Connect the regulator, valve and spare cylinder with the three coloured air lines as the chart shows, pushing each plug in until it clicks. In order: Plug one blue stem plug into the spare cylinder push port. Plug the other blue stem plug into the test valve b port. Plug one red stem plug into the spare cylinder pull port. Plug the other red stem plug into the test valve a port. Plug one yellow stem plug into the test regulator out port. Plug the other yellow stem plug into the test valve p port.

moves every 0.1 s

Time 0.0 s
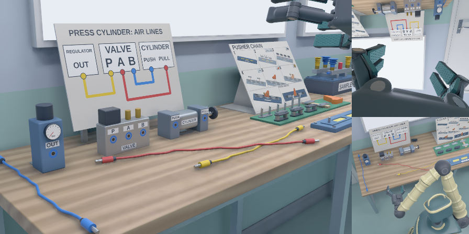C513 R546497407443507582421468448112e626424446

hold
B500500504
B500500515
B500500530
R499500499 B500500545
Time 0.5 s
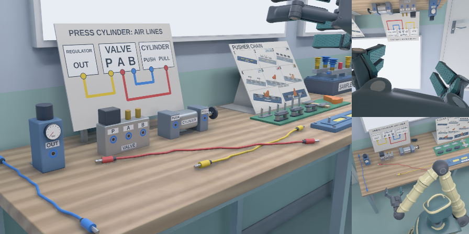C513 R544497400438507578425467443112e622424445

R499500498 B500500557
B500500565
B500500570
B500500572
B500500571
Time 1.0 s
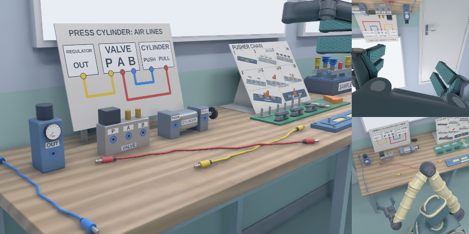C513 R538497369420507560441468426112e603424433

B500500566
B500500559
B500500547
B500500533
B500500518
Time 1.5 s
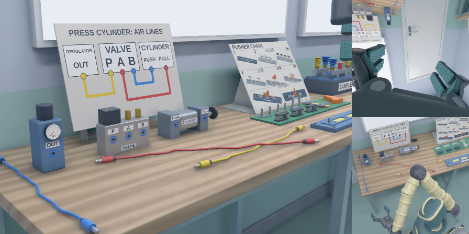C513 R538497347411507545455468417112e590424420

R500500502
hold
hold
hold
hold
R494505504499500499460e507495499
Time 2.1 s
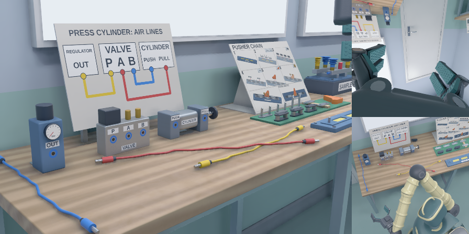C513 R538497347411507545455468417112e589424420

R486510510499500497460e511491500
R478515515498500495460e502499511
R471520519496500492460e488510525
R465525523494500489465e481518535
R464526525493500487500e480520541
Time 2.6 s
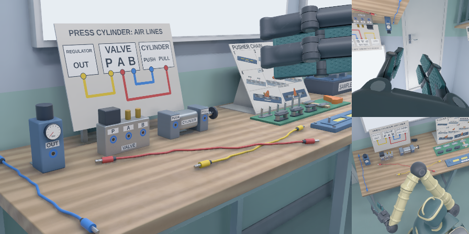C513 R525506356413520545451468419035e587426428

R464527524492500485500
R463526524492500484500
R463527525491500483500
R464527525490500482500
R464527525490500481500
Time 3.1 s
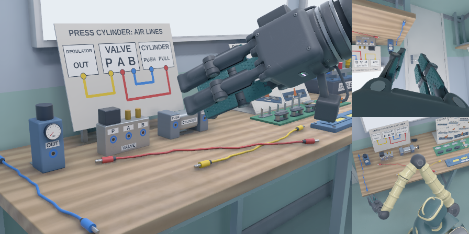C513 R506521370424551540441472424034e577441452

R463526525490500481500
R464526524490500480500
R464526524489500480500
R464526524489500481500
R464526525490500481500
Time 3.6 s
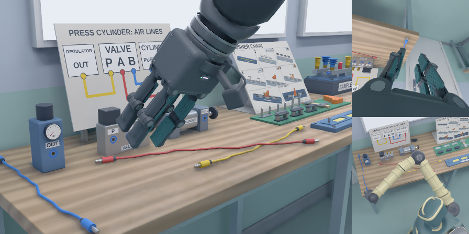C513 R486535383449582527432481429034e570461471

R465528524490500482500
R466529523490500482500
R468531522491500483500e483545509
R469533521492500484500
R470536520492500486500
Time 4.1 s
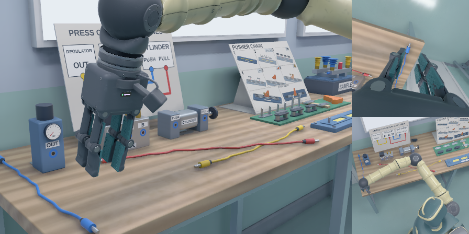C513 R468552396480597511427493432034e561484476

R471537518493500487500
R475536516494500490500
R479533513496500492500
R485526511498500495500
R490518507499500498500
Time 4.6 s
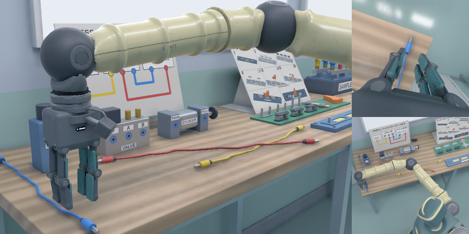C513 R456570404499600501426500432034e554501473

R495509503
R499502500500500500500
hold
hold
R504506503500501500492
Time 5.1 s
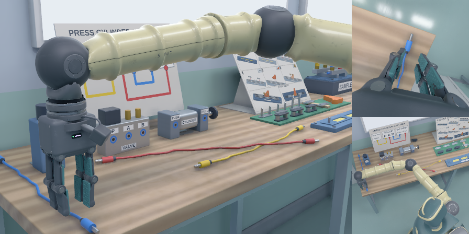C513 R454573405500600500426500432034e553503472

R508512505
R508515505
R505514503
R502513501
R501511500
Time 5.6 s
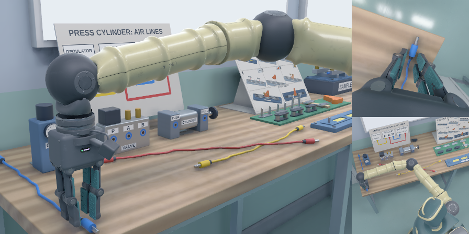C513 R457580407500600500426500433026e554506475

R500507500
R500502500
hold
R501499500500500500474
hold
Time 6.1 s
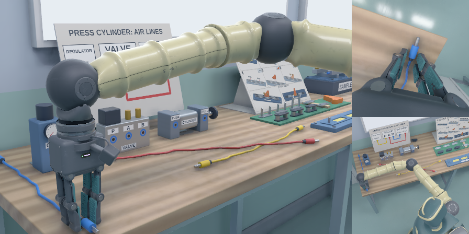C513 R457582407500600500426500433026e554507475

R500500500
hold
hold
hold
R502491499
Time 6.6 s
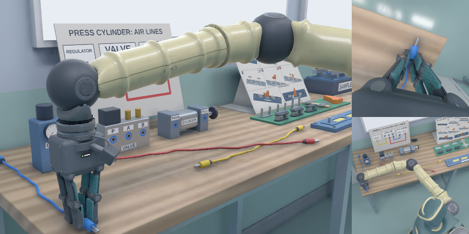C513 R457581407500600500426500433014e554507475

R506480497500499501500
R516471493500496504500
R526467488500493508500e516478521
R533464485500489511500e521475526
R536462484500486513500e525472528
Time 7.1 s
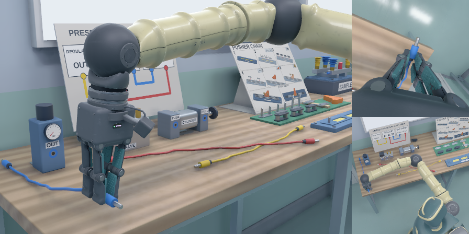C513 R469565401486599500436491424014e561497484

R538462487500485515500e527473529
R540463491501484515500e530476531
R542466500502485512500
R542469508504485509500
R539474515509480507500
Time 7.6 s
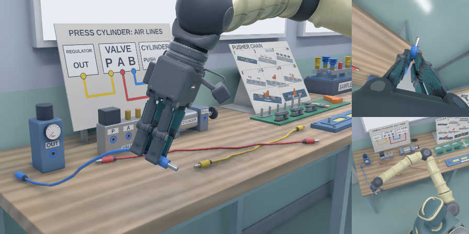C513 R491547400463593497464483408014e577483499

R535480520514475506500
R531485523516474505500
R528487525517474506500
R526490526517473506500e532494524
R524491528516473506500
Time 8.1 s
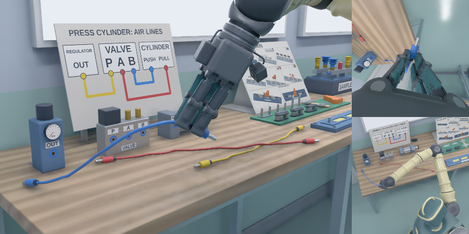C513 R507539413452588503514511402014e595475512

R524493532516474506500
R526494537516475506500
R527497542515478504500
R525501547514482501500e549509530
R521505549516483498500e544510525
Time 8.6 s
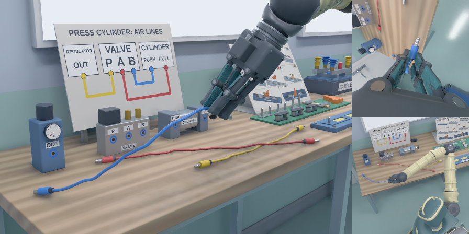C513 R521538435444583505550538422014e620477528

R518508550519481496500e541508520
R515511548522480495500e535506515
R512512548523479495500e531506512
R510513547524479495500e529506511
R510513547523479496500e531508511
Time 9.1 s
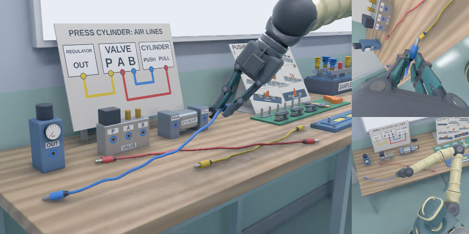C513 R529544462447583518576556467014e640481537

R509514548523480496500e531511511
R506515551522481496500
R501516552518483497500
R497516551513484497500
R492517549504482498500
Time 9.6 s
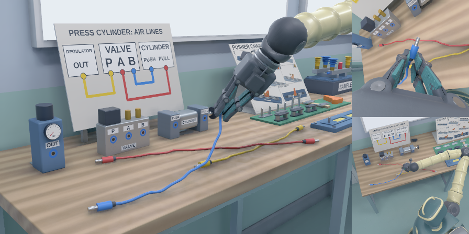C513 R530553489445580524583554513014e657489543

R487517546496478499500
R485516540492476499500
R484513533491477499500
R483513529491478500500
R483515528491478500500
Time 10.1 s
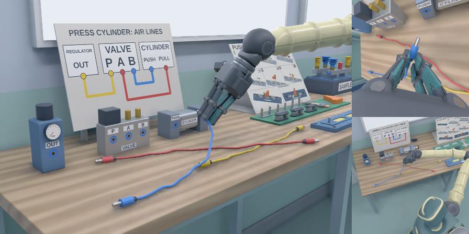C513 R522561508444582488573556538014e670500546

R484517529491478499500
R483519528492480500500
R484522526493482500500
R487520520495487500500
R490515513498492500500
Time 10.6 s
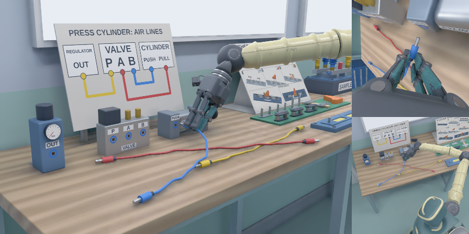C513 R514572522453579460559562552014e661510548

R495508506
R498501501500499500500
R500499499
hold
hold
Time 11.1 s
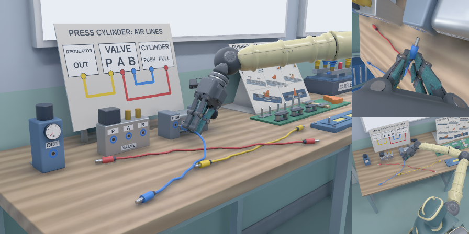C513 R514573523454579459558562553014e659512548

hold
hold
hold
R497499503499499500500
R495499506499499499500
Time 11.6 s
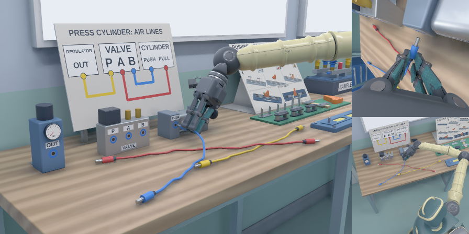C513 R513573524454578458558562553014e659512548

R493500507499499499500
R493500507
R493499508
R492499508
R492499509
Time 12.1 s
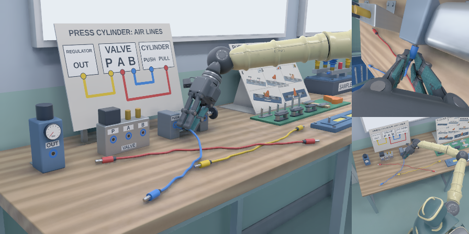C513 R509573528455578457558562552014e654512547

R493500508
R493500507
R494500506
hold
hold
R499500501
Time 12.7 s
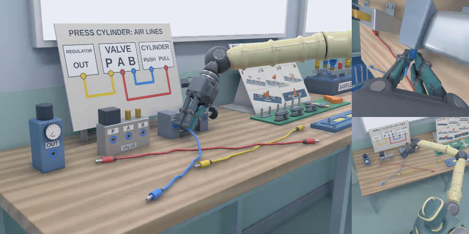C513 R508573529456578457558562553014e652513547

R501500498
R502500497
hold
hold
R502499498500500499511
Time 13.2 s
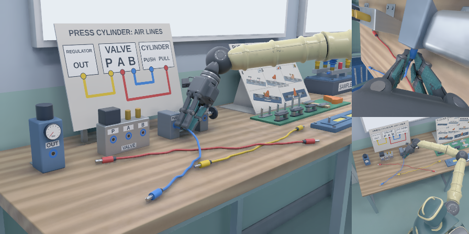C513 R508573529454578458558562552014e654512547

hold
R502499499
hold
R502495500
R507487501
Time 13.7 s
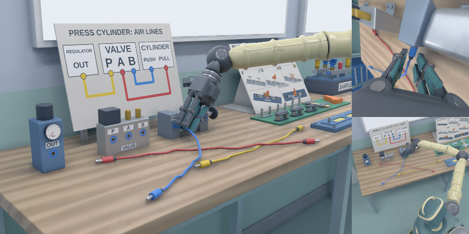C513 R510572529455579458559562552025e654512547

R512478497501498500509
R514471488502496500500
R508475474505493500500
R498487458509487500500
R490497448512482499500
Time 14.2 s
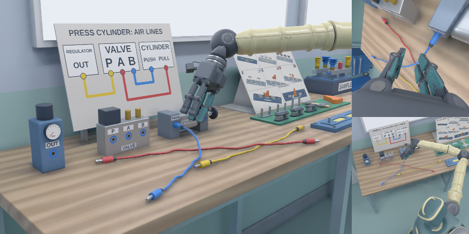C513 R513562516461583459549556567034e656507547

R489500447514479499500
R490500448516477499500
R490499447517475499500
R489499448517475499500
R489500449518474499500
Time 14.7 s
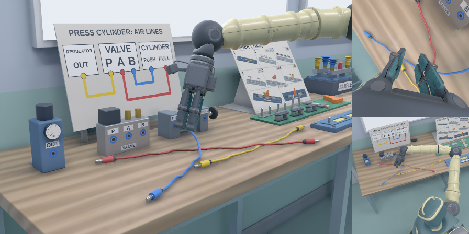C513 R507562488478594473513530594034e636497541

R489500451518474499500
R489499450517474499500
R489501449517475499500
R489503448517476500500
R489506448516476500500
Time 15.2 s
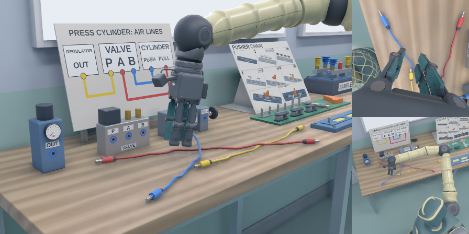C513 R501563461487599496467499594034e611486527

R489510448516476499500
R489515451515478499500
R490518456512482500500
R493517466509486500500
R496514477506491500500
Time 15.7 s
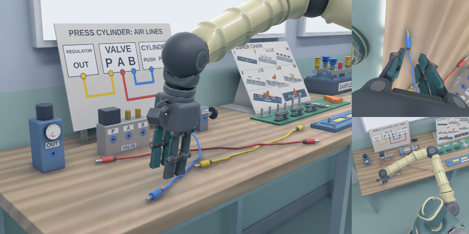C513 R495571438487598515437480575034e589480509

R497509486
R499504494
R500501498500499500500
hold
hold
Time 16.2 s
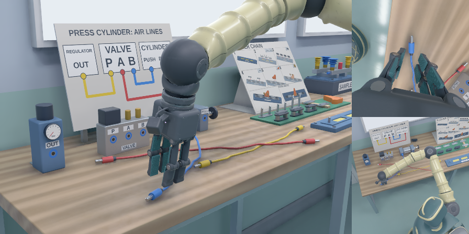C513 R495573436486598516435479573034e585480506

R500506501500499500497
R500513502500497500500
R499516503
R498514502
R499511501
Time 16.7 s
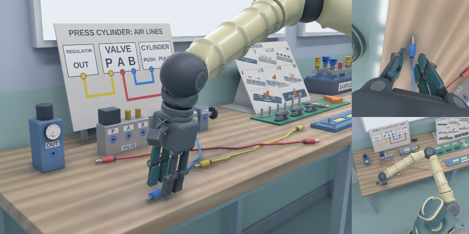C513 R494579437486598515433479572031e584483507

R499510501
R499506501
hold
R500502499500500500468
hold
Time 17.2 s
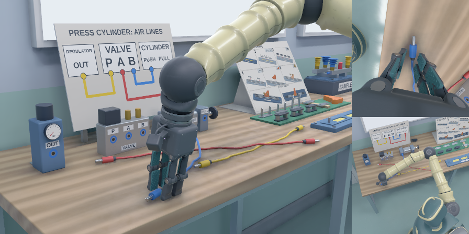C513 R494581437486598515433480572021e584485507

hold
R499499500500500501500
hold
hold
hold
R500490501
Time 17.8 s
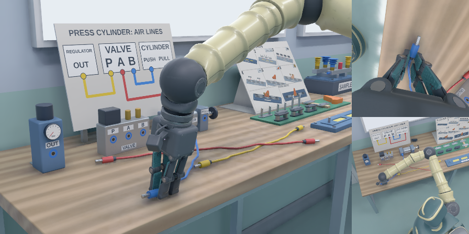C513 R494581437486598515433479572014e584485507

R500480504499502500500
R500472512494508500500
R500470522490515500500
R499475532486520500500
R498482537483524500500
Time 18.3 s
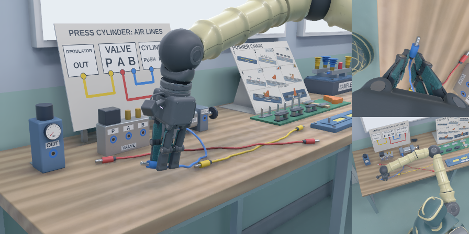C513 R494568446487599505449489585015e593483515

R497491540482525500500
R497495541482525500500
R498497539483525500500
R498497537483526500500
R498497535483526501500
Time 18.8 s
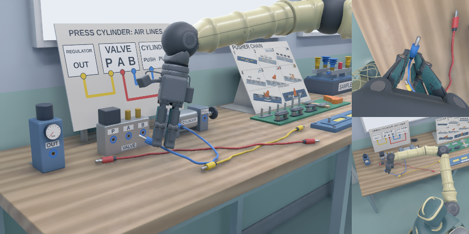C513 R493565467483596479494520598014e610492529

R498497535482526501500
R498497535482525501500
R498499536482525500500
R497503537482525500500
R496507537483525501500
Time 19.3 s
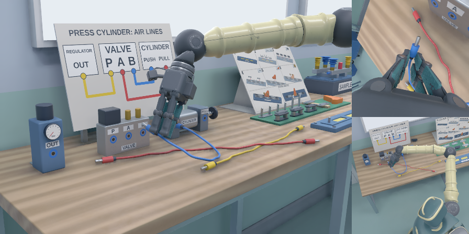C513 R492565487467586460538550578014e626502539

R497514536485522501500
R498517532488518501500
R498517524492512500500
R499513515496507500500
R500507507
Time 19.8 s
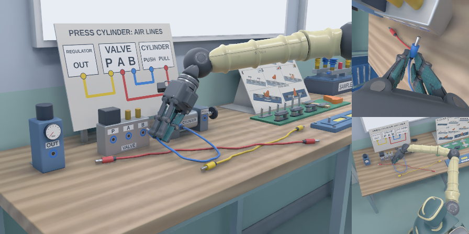C513 R490573502455577456557563552014e634511543

R501501502500501500500
hold
R499500498
hold
R499499500497497498500
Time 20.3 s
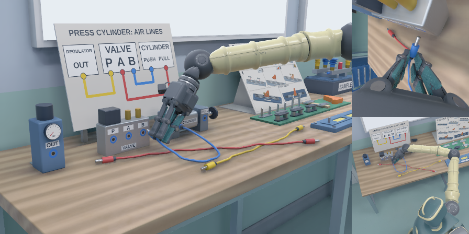C513 R490573502454577456557564552014e635512543

R499498502494494495500
R499499502494493494500
R498499502494493494500
R499498502494493494500
R498498502494493495500
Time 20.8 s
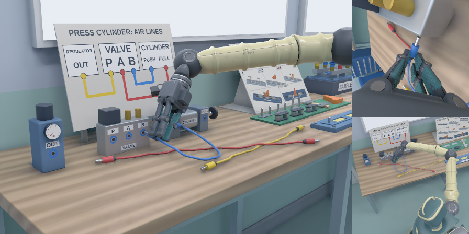C513 R490572504468575443557564551014e628516541

R498499503496495497500
R498500502
R498499502
R498499502
R497500503
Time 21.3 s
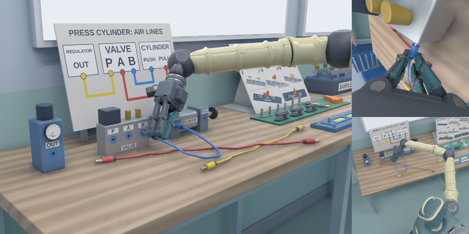C513 R489572505473574438557564552014e624517540

R495500504
R494499506
R493499507
R492499508
R492499507
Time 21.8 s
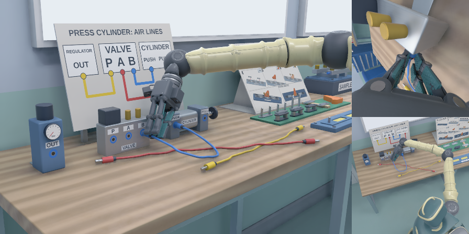C513 R486572508474574438557564552014e621518539

R492499508501501501500
hold
R495500505
R496500504
R499500501
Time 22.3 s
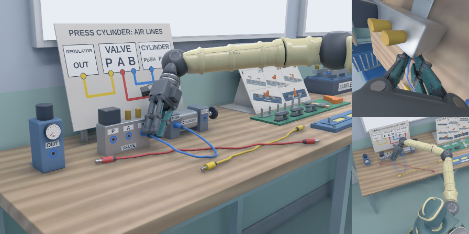C513 R485572509474574438557564552014e619518538

R501500498
R502500498
hold
hold
R502499499500500499511
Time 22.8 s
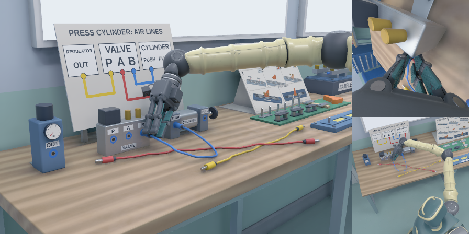C513 R485572509472574439557564552014e621518539

hold
hold
hold
R501496500
R505488503
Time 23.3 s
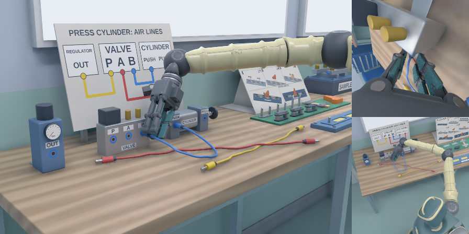C513 R486572509473574439558564551026e621517539

R514479508500501500508
R524473511500503499500
R535477511500508497500
R545488508501514494500
R551497506501520491500
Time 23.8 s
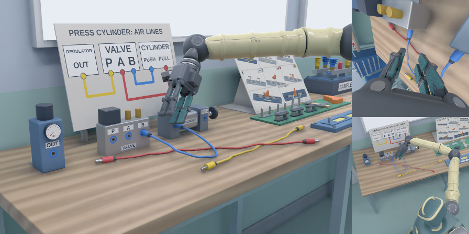C513 R501562514469576443566560544034e639511544

R552499505500525489500
R549499504500528488500
R546499503500528487500
R544500504500528487500
R542500504500528487500
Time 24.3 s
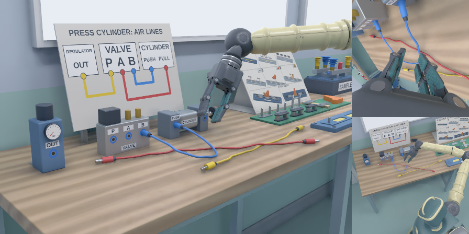C513 R527562516461584461590543504033e669505547

R541500504501528487500
R539500504501528487500
R538500503500528487500
R538500503500528487500
R540500503501527487500
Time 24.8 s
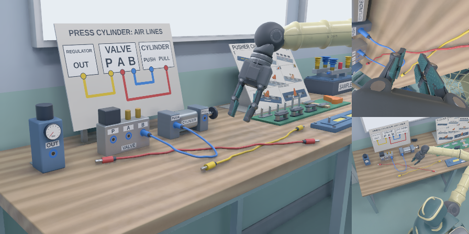C513 R549562518466592481587523455033e687504546

R542501504501528487500
R544502504501528487500
R545504504500528486500
R545507504500528486500
R546511504501528486500
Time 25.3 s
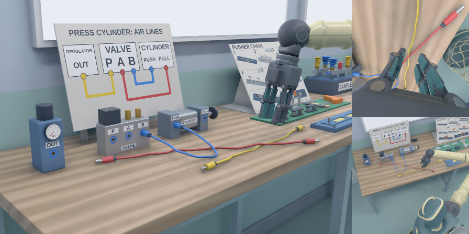C513 R573564520483598495555506417033e701508544

R545514503501526488500
R541517504501522489500
R533517503500517491500
R523514502500511494500
R514509501500506496500
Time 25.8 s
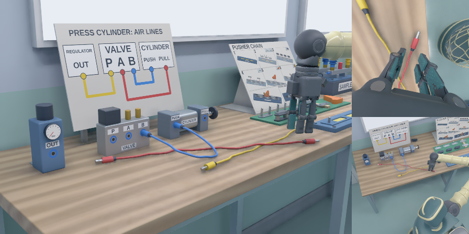C513 R592572521498600500522500403033e712517541

hold
R501500500
hold
hold
hold
R499500499
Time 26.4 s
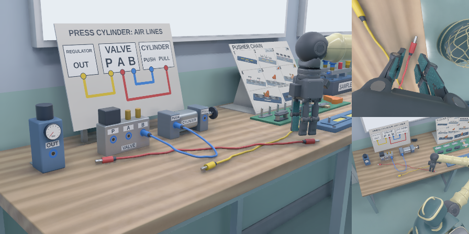C513 R594573521500600500520500402034e713518541

hold
R499499499
hold
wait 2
R500507500500500500492
R501513501
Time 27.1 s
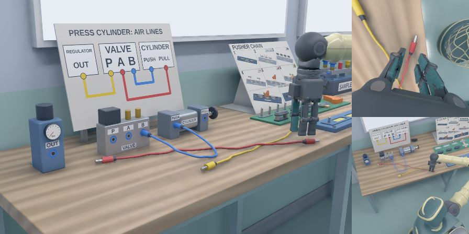C513 R594574521500600500520500402030e712518541

R501515501
R501514500
R500512500
R500510500
hold
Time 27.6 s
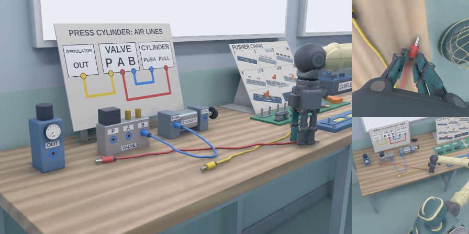C513 R594582522500600500520500402026e713519541

R500501499
hold
R500500499500500500474
hold
hold
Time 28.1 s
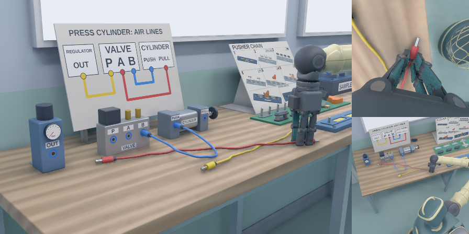C513 R594582522500600500520500402014e713519541

hold
hold
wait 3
R498489500500499500500
R495478501501497501500
R488472504502489504500
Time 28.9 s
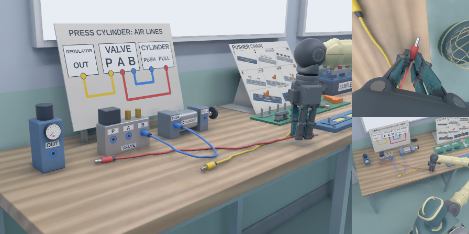C513 R593576522498600501524501403014e712518541

R482472507503480507500
R477477509503474509500
R474483510503471510500
R471489512504471511500
R469492513504471512500
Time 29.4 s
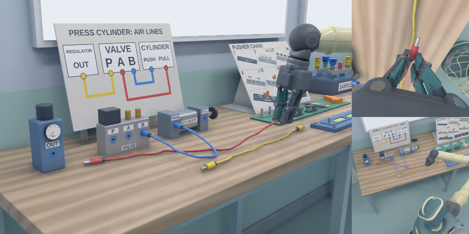C513 R579567528480598501567514427014e710515542

R469495512504470512500
R471497510504470511500
R473498510504470511500
R474498510503470512500
R474497510503470512500
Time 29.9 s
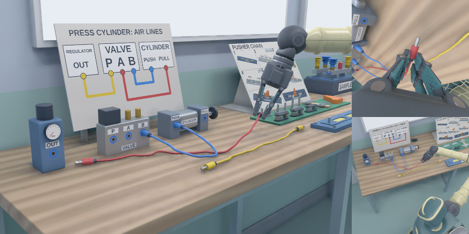C513 R564565534462592490590534474014e706512543

R474498510504471512500
R473499510504470511500e485499504
R473501510504470511500
R472505510503470511500
R472508511503471512500
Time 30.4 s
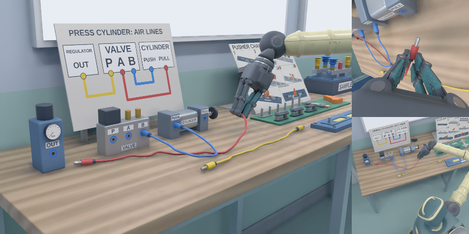C513 R549566540455585472581552527014e696510545

R472513510504473511500
R473517510503476509500
R478516508502482507500
R486512505502490504500
R494506502502496502500
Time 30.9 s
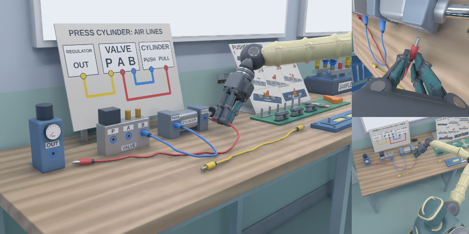C513 R538573545456580460560560553014e681510547

hold
hold
R500500499
hold
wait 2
R498500500
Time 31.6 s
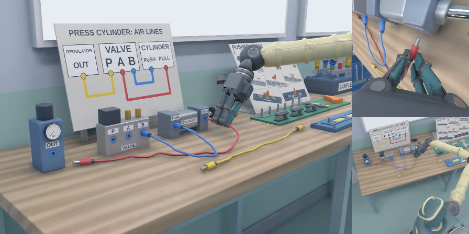C513 R538573545455580460560560554014e681511547

R497500502499500500500
R495500504
R495500505
R495500504
R495499505
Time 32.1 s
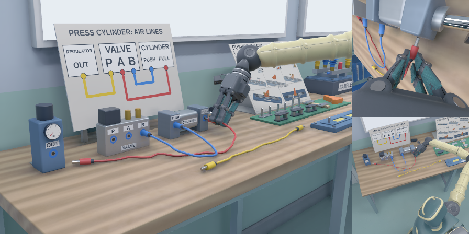C513 R535574547455580460560560553014e678510548

R493499505
R492500507
R492500508
R492500508
R493500506
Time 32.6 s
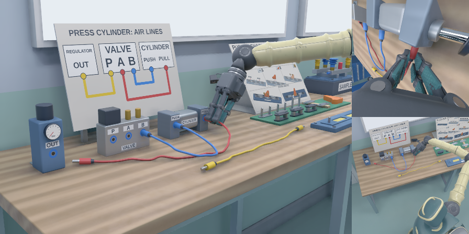C513 R533574550456580459560560553014e674510548

R494500506
hold
hold
R498500500
R501500497
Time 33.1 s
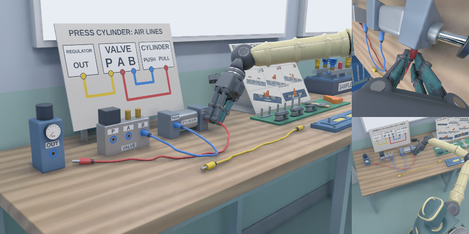C513 R532574550456580459560560553014e673510548

R502500497
hold
hold
R502499498500499499512
hold
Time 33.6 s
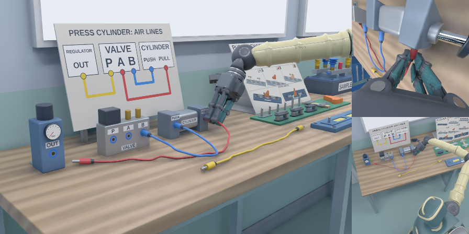C513 R532574550456580460560560554014e674510548

hold
hold
hold
hold
R503495500
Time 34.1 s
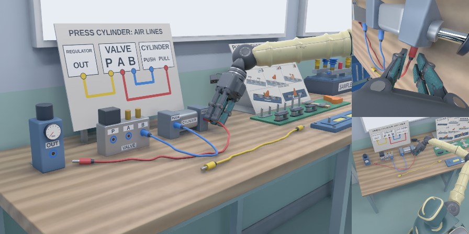C513 R533574550456580460560560554026e674510548

R506487501
R507478498500499500508
R504471490501498500500
R491475479503497499500
R475486469505495498500
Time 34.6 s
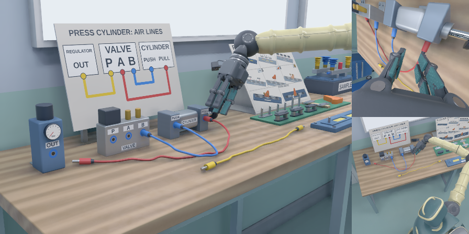C513 R532562544458582461558558557034e676507547

R464496462507493497500
R462499460508492496500
R463498460508491496500
R463499460509490497500
R462500460510489497500
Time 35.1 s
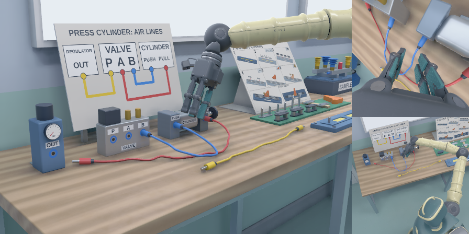C513 R512562524470590468550544574034e652497544

R461499460510488496500
R461498459511488496500
R462499460512488496500e443478475
R463498460511488496500
R462497460511488496500
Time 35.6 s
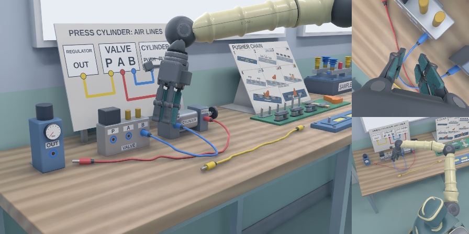C513 R491561502484597481534524591034e621487533

R462499461512488496500
R462499461512488496500
R462499461511488496500
R462499461510489496500
R461503464510489496500
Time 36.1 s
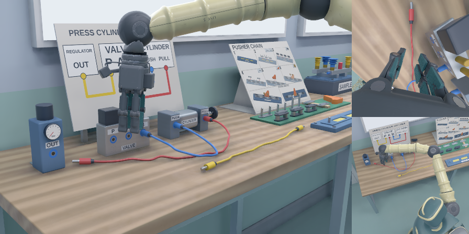C513 R470561482494600498514503599034e591482513

R458508469511489496500e449502451
R458516481510489497500e453509454
R461522496509491498500
R471525508507493498500
R482520513504496499500
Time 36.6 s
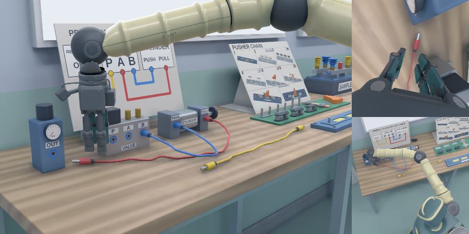C513 R451571477500599512496488599034e568489491

R491512511502498501500
R497505506
hold
hold
hold
R501499501
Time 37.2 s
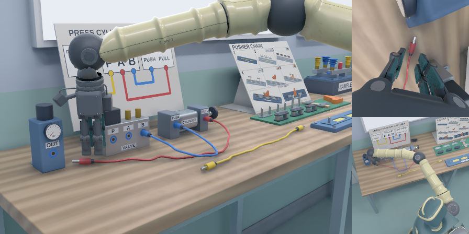C513 R449573479499599514495486599034e566492490

hold
R501499501
hold
hold
hold
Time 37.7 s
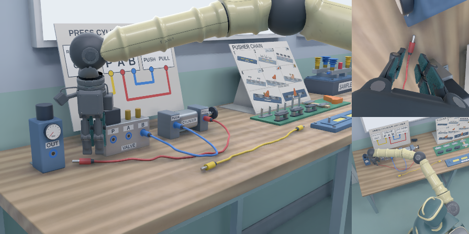C513 R450572480499599514495486599034e567491490

R500507499500502500491
R499514498500503500500
R499517499
R499515500
R500512501
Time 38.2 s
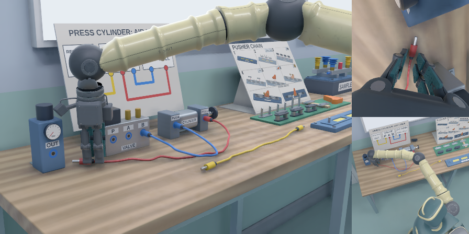C513 R449579480499599514498486599025e565495490

R500510501
R500506501
hold
R500501500500500500475
hold
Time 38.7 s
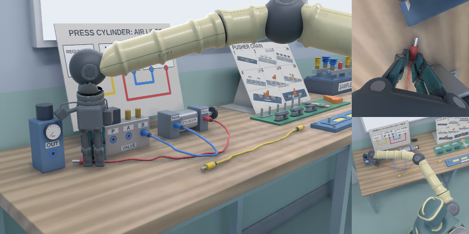C513 R449582480499599513498487599015e565496490

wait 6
R500501500
hold
hold
R503493499500501500500
R507485497499502500500
R518482493494508502500
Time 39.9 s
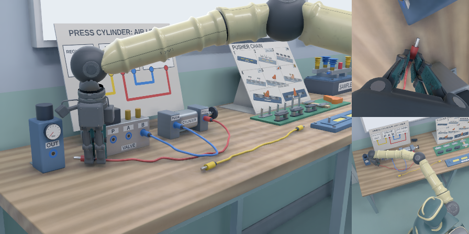C513 R451579479499599513499487599014e567494491

R528487491489514504500
R532491496484519505500
R531493500481521506500
R530493505481522506500e545499544
R530493511481523506500e548501543
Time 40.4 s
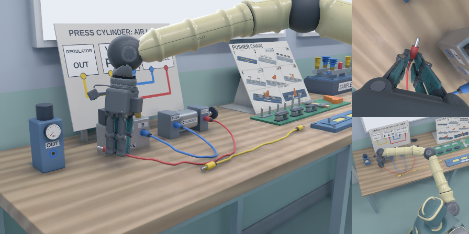C513 R466574478489599489533514593014e586490512

R528494516481523506500e550507542
R526497520481522506500e551512540
R523500524482521506500e549516536
R518501526484518505500e543515529
R512503522489513504500e531513520
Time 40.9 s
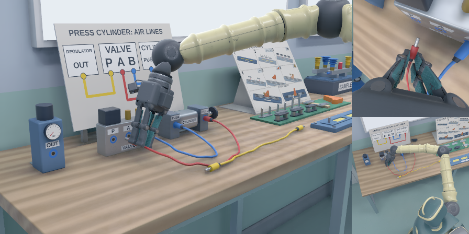C513 R479572489469589467561545565014e611495531

R507503516494507502500
R503502508497503501500
hold
hold
R500500500
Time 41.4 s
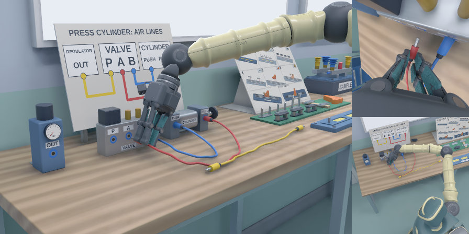C513 R481573493465586464564551558014e617498534

hold
R500500499
R499500498
hold
R500499498
hold
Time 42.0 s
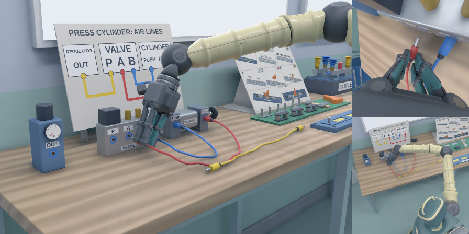C513 R481573493465586464564551558014e616498534

hold
R500500500
R500499502
R499498504499499499500
R497498505
R494499507
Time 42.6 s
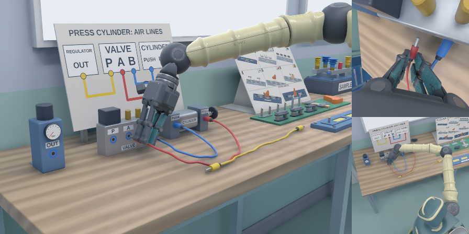C513 R480573494466586462564551558014e616499534

R493499508
R495499506
R495500505
R493500506
R492499508
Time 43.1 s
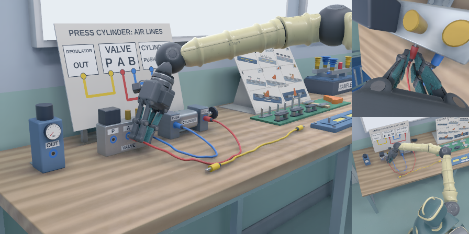C513 R477573498466586462564550558014e613500533

R492499508
R493499507
R493500507
R494500506
hold
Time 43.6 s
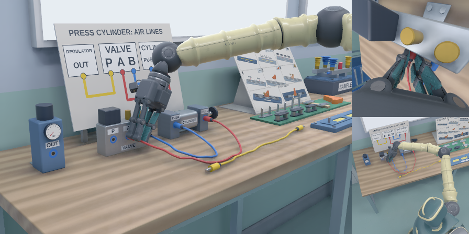C513 R475573500467586462564550558014e612501532

R497500503
R500500499
R502500497
hold
hold
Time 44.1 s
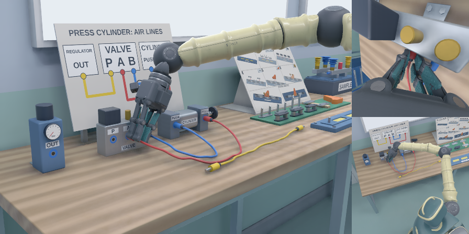C513 R475573500466586463564551558014e613501533

R502499498500500499512
hold
hold
hold
R501499500
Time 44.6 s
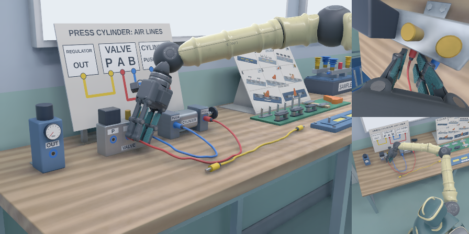C513 R476573499466586463565550558026e613500533

R504491501
R510481501500499500508
R520472499502497500500
R529471495504494500500
R537481486509486499500e522480504
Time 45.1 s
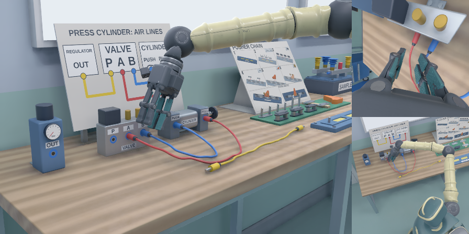C513 R486562498469588464560548564034e620495535

R540493479514477498500e515480500
R538500477517473498500e510482498
R536502479517472498500e506484497
R534502481517472498500
R531503482517473498500
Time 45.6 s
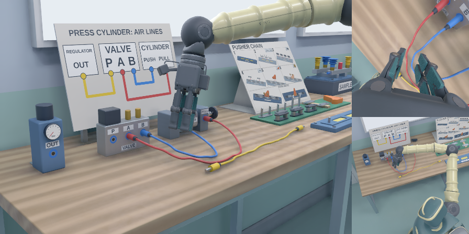C513 R506562487484597481521522595034e627486535

R529506482517473497500
R529508482517472497500
R528509482517472498500
R528511482517473498500
R528515483516475498500
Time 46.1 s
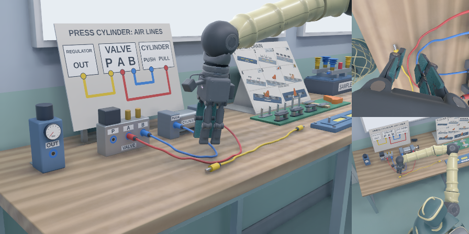C513 R521566478491599507471491595034e627479532

R527517483514477498500
R523516486510484499500
R516512490506490499500
R508506495503496499500
R503502498
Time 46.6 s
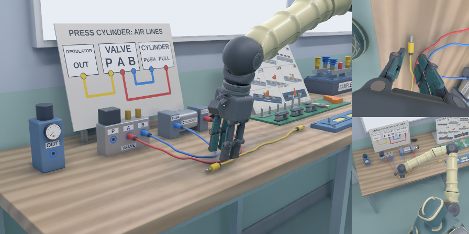C513 R530573473489598518451479585034e626476530

R500500499500500500500
hold
R500501500500499500495
R500506501500495500500
R500511501500491500500
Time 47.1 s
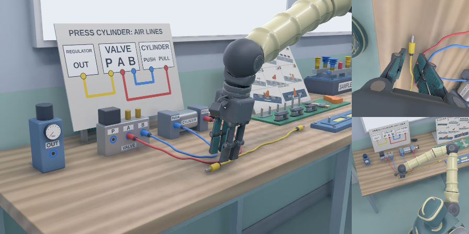C513 R530575473488598517447479582029e626477531

R499514502500493500500
R498514502500497500500
R499513502
R499511501500499500500
R499506501
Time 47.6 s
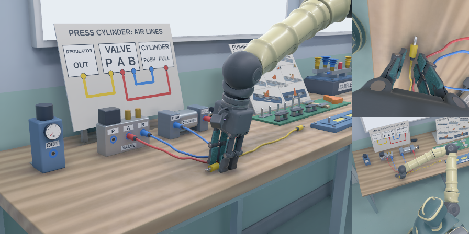C513 R529581474488598517442479579029e625480532

R499503500
hold
R499503500500500501471
hold
hold
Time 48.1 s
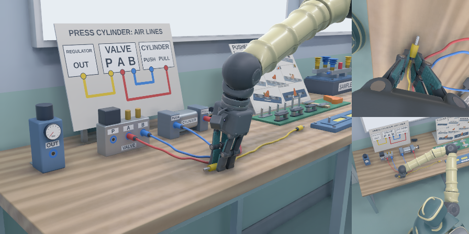C513 R529581474488598517442479579014e625480532

hold
R500501500
hold
hold
R498492497
R494485491499501501500
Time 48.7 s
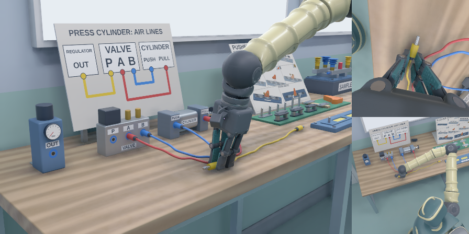C513 R528579473487598516443479579014e625480532

R485485478498503504500
R476491465496505508500e479499491
R470494458494506512500
R469495456492507515500
R468495455491508517500
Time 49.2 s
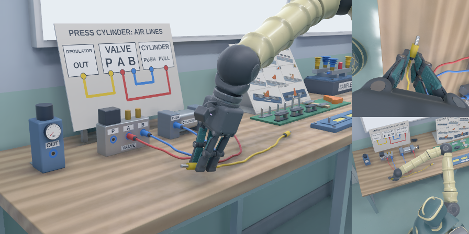C513 R514575454470595510456477587014e614478526

R465495455491508517500e474507489
R461495459492507515500e471509487
R457495463492508514500e468511484
R454495470490512511500
R453495477488516509500
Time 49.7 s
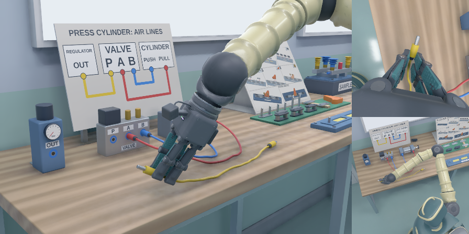C513 R492573435450587504479484596014e598482518

R454496485486520508500
R456497493484524507500e479522492
R454498499482526507500e481525494
R450497504482525507500e481525493
R449497511483522506500e484524494
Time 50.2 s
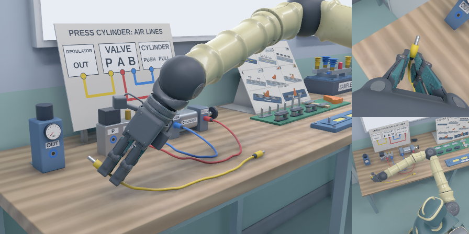C513 R466571433442581502522513597014e585493512

R451498517482518503500e489525498
R461498522478514499500e497529506
R472499526473510495500
R478500529471508493500
R479501530470507493500
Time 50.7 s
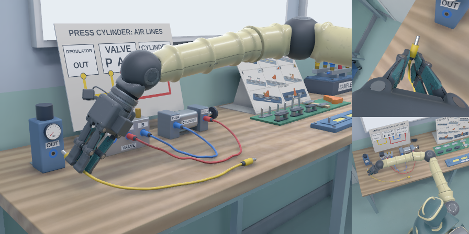C513 R449571445446582478545550574014e584508515

R479503530471507493500
R480505528475507494500
R485505524482505496500
R490505516490503498500
R495502508
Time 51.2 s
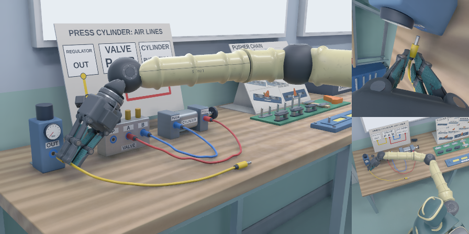C513 R441573457450574456555567550014e584526517

R498500502499501500500
hold
R500500499
hold
R498500501499499500500
R495500504499498499500
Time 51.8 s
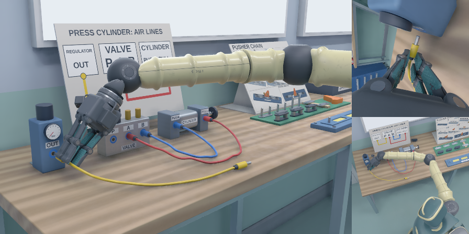C513 R440573457450574455555567549014e584527517

R494500507
R493499507
R493499508500500500500
R492500508
R491500509
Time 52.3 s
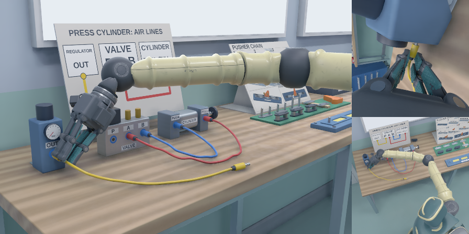C513 R437573461452574453556567550014e581528514

R493500508
R493500508
R493500507
R494500507
hold
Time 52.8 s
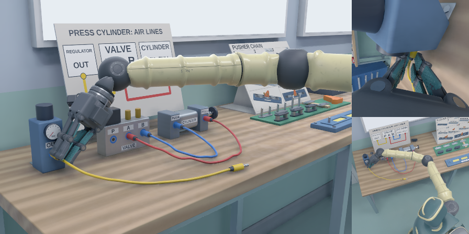C513 R435573463453574453555567550014e580529513

R500500502
R502500499
R503499498
R503499498
R502499497
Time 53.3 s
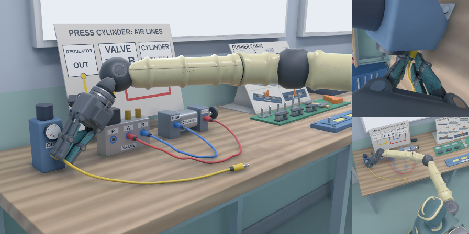C513 R435574463451574454555567550014e581529514

hold
R502499497500500500511
hold
hold
hold
R501499501
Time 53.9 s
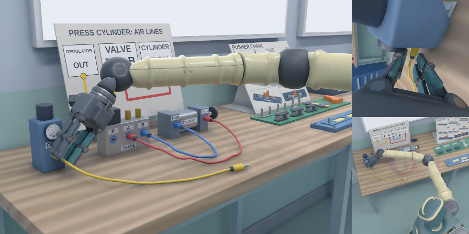C513 R436573462451574454555567550025e581529514

R506492502
R513483504500500500508
R525475507500502499500
R535474508499505497500
R546482505499512494500
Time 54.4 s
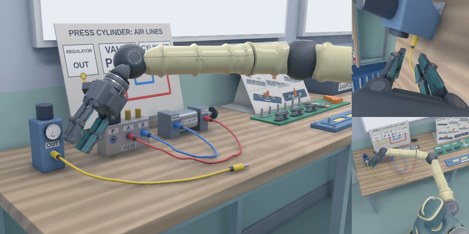C513 R446564465451575455558566547033e590522522

R552492502499519490500
R554498501498524488500
R552500501497527486500
R550500502498528485500
R546500502498528484500e520471505
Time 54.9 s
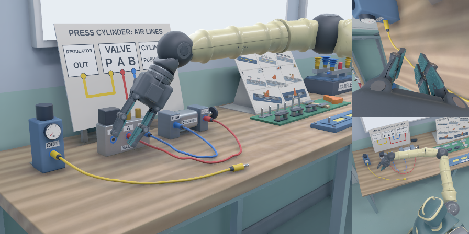C513 R474562466452584475584552512033e609504532

R544500501498529484500e515475502
R543501501498529485500
R544500501498529485500
R546501501498529484500
R546503500498529484500
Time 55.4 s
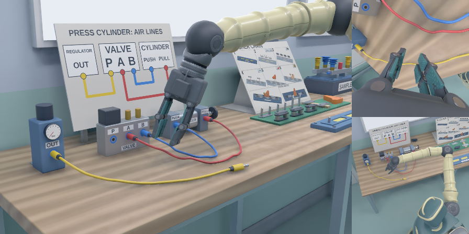C513 R498562466467594493588528462033e618492533

R547505500498529484500
R547509500498529485500
R547512501498528485500e509495502
R544516501498526486500e509500504
R540518501499522488500e509501504
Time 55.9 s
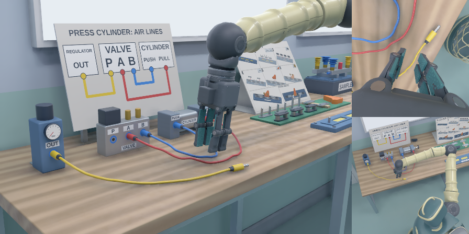C513 R523568466490600500562506422033e624487534

R531517500499515491500
R520513499499509494500
R510507500
R503502500
hold
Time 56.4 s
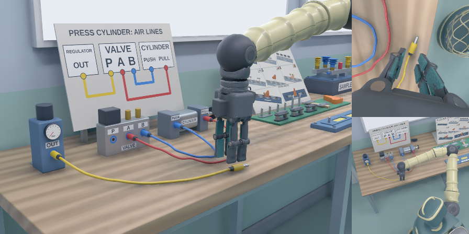C513 R532573467499600500549500413033e627488536

R500500499
R500501499500501499492
R499506501500504500500
R499511502500507500500
R499514502500505500500
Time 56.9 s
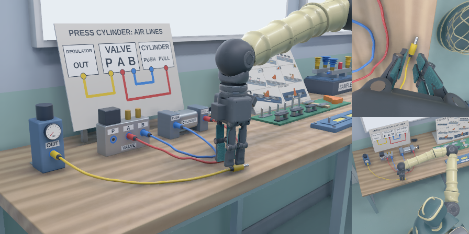C513 R532576467500600500543500410025e627489536

R499514501
R500513500
R500510499
R500506499
hold
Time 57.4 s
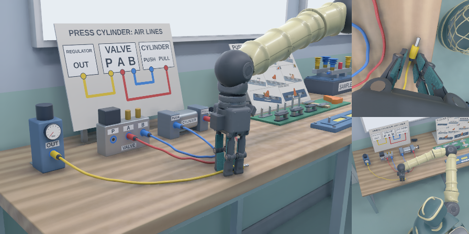C513 R532582467500600500543500410025e625491536

hold
R500499500500501500474
hold
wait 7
R500499500
hold
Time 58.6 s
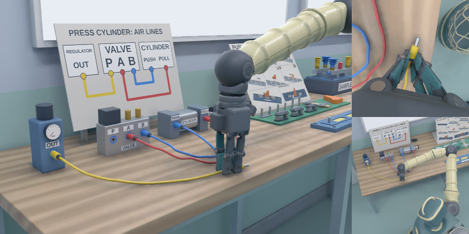C513 R532582467500600500542500409014e625491536

R500500500
R500500500
R500499500
R497491500500499500500
R492484499500497501500
R480485497501491503500
R467489496501484505500e482501493
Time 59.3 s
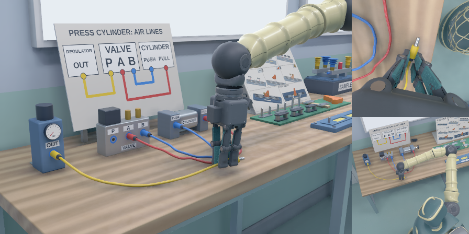C513 R528577467498600500548501412014e624489535

R460492497501477507500e482505494
R460493498501473509500e486506496
R462493498502472511500e488506496
R462493497502473511500e489508497
R463494498501472510500
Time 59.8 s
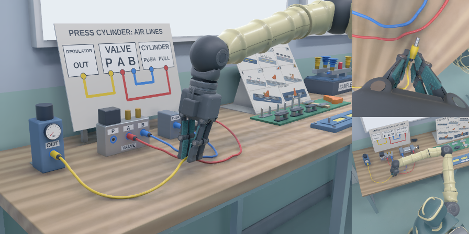C513 R507573466483599498582513444014e615492532

R466494501501472510500
R470494503501472510500
R473494505501472511500
R475494507501472511500
R478496509501472510500
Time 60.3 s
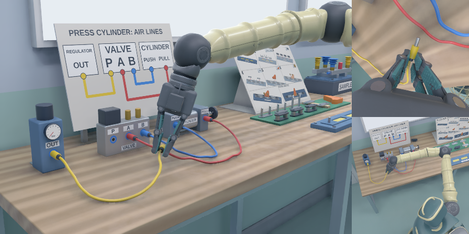C513 R491570468470594487595529492014e613498532

R480495512501472510500
R481496515501472510500
R478497520501472510500
R476501523502473509500
R476506524502476509500
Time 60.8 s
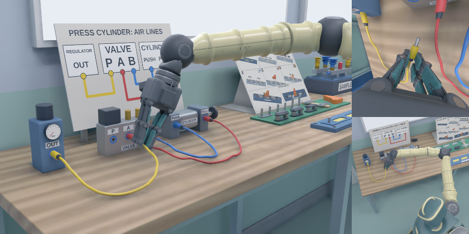C513 R479569477465589471580544540014e612509534

R478509523501480508500
R484510518501486505500
R489509511501492503500
R495505505
R498500500500499501500
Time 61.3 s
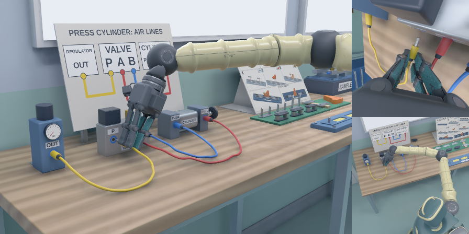C513 R472573486465587464565550557014e608517533

R500499499
hold
hold
hold
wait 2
R497500502
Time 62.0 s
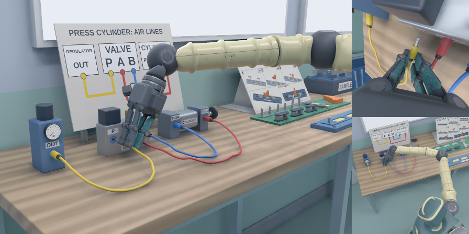C513 R471573486465586464564550558014e608517533

R494500505
R493500506
R493500507
R493499507
R492499507
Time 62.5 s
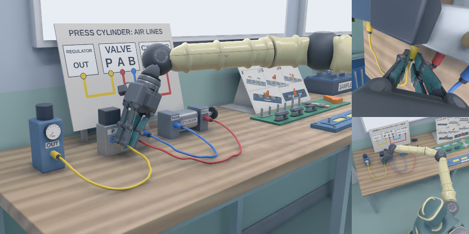C513 R468573489465586463564550558014e606518532

R492499509500500500500
R493500508
R494500507
R494500506
R495500505
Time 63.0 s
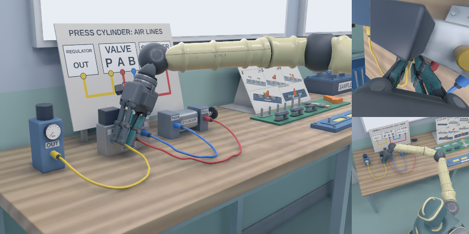C513 R466573491466586462564550558014e604519531

R496500504
R499500501
R502500498
R502500497
hold
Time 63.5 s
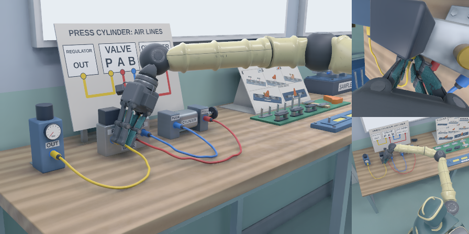C513 R466573491465586463564551558014e605518531

hold
R502499498500500499512
hold
hold
hold
R502496500
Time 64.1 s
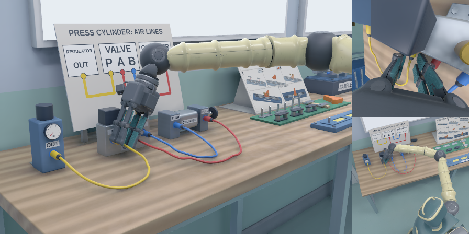C513 R467573491466586463564550558026e605518531

R506489501
R511478502
R516469502
R520464497500500500540
R523462490500500500540
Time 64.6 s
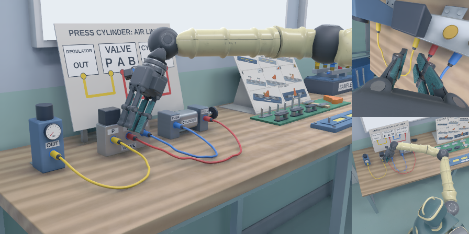C513 R473561491465586463564550558031e611512534

R525463483500500500540
R526464480500499500528
R525466480
R523469483e514489504
R519475486
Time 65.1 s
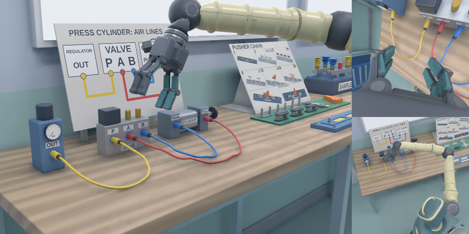C513 R487542482465586464564550558080e621503537

R513482489
R507490492
hold
hold
hold
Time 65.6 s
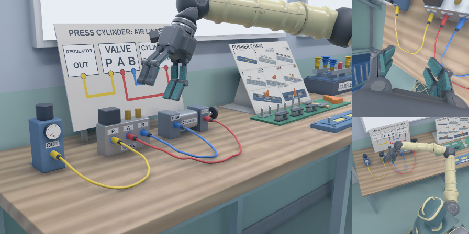C513 R490537478465586463564550558080e623501538

hold
hold
hold
hold
hold
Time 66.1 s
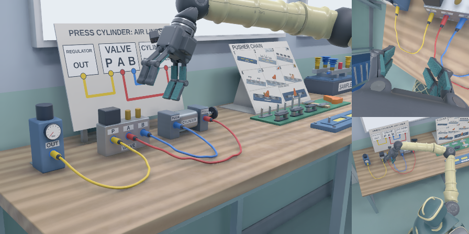C513 R490537478465586463564550558080e623501538

hold
hold
hold
hold
hold
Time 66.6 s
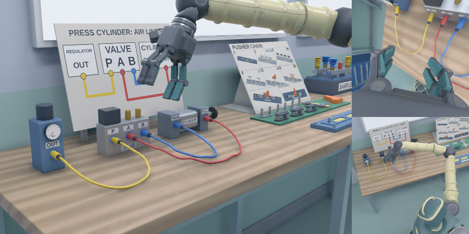C513 R490537478465586463564550558080e623501538

done
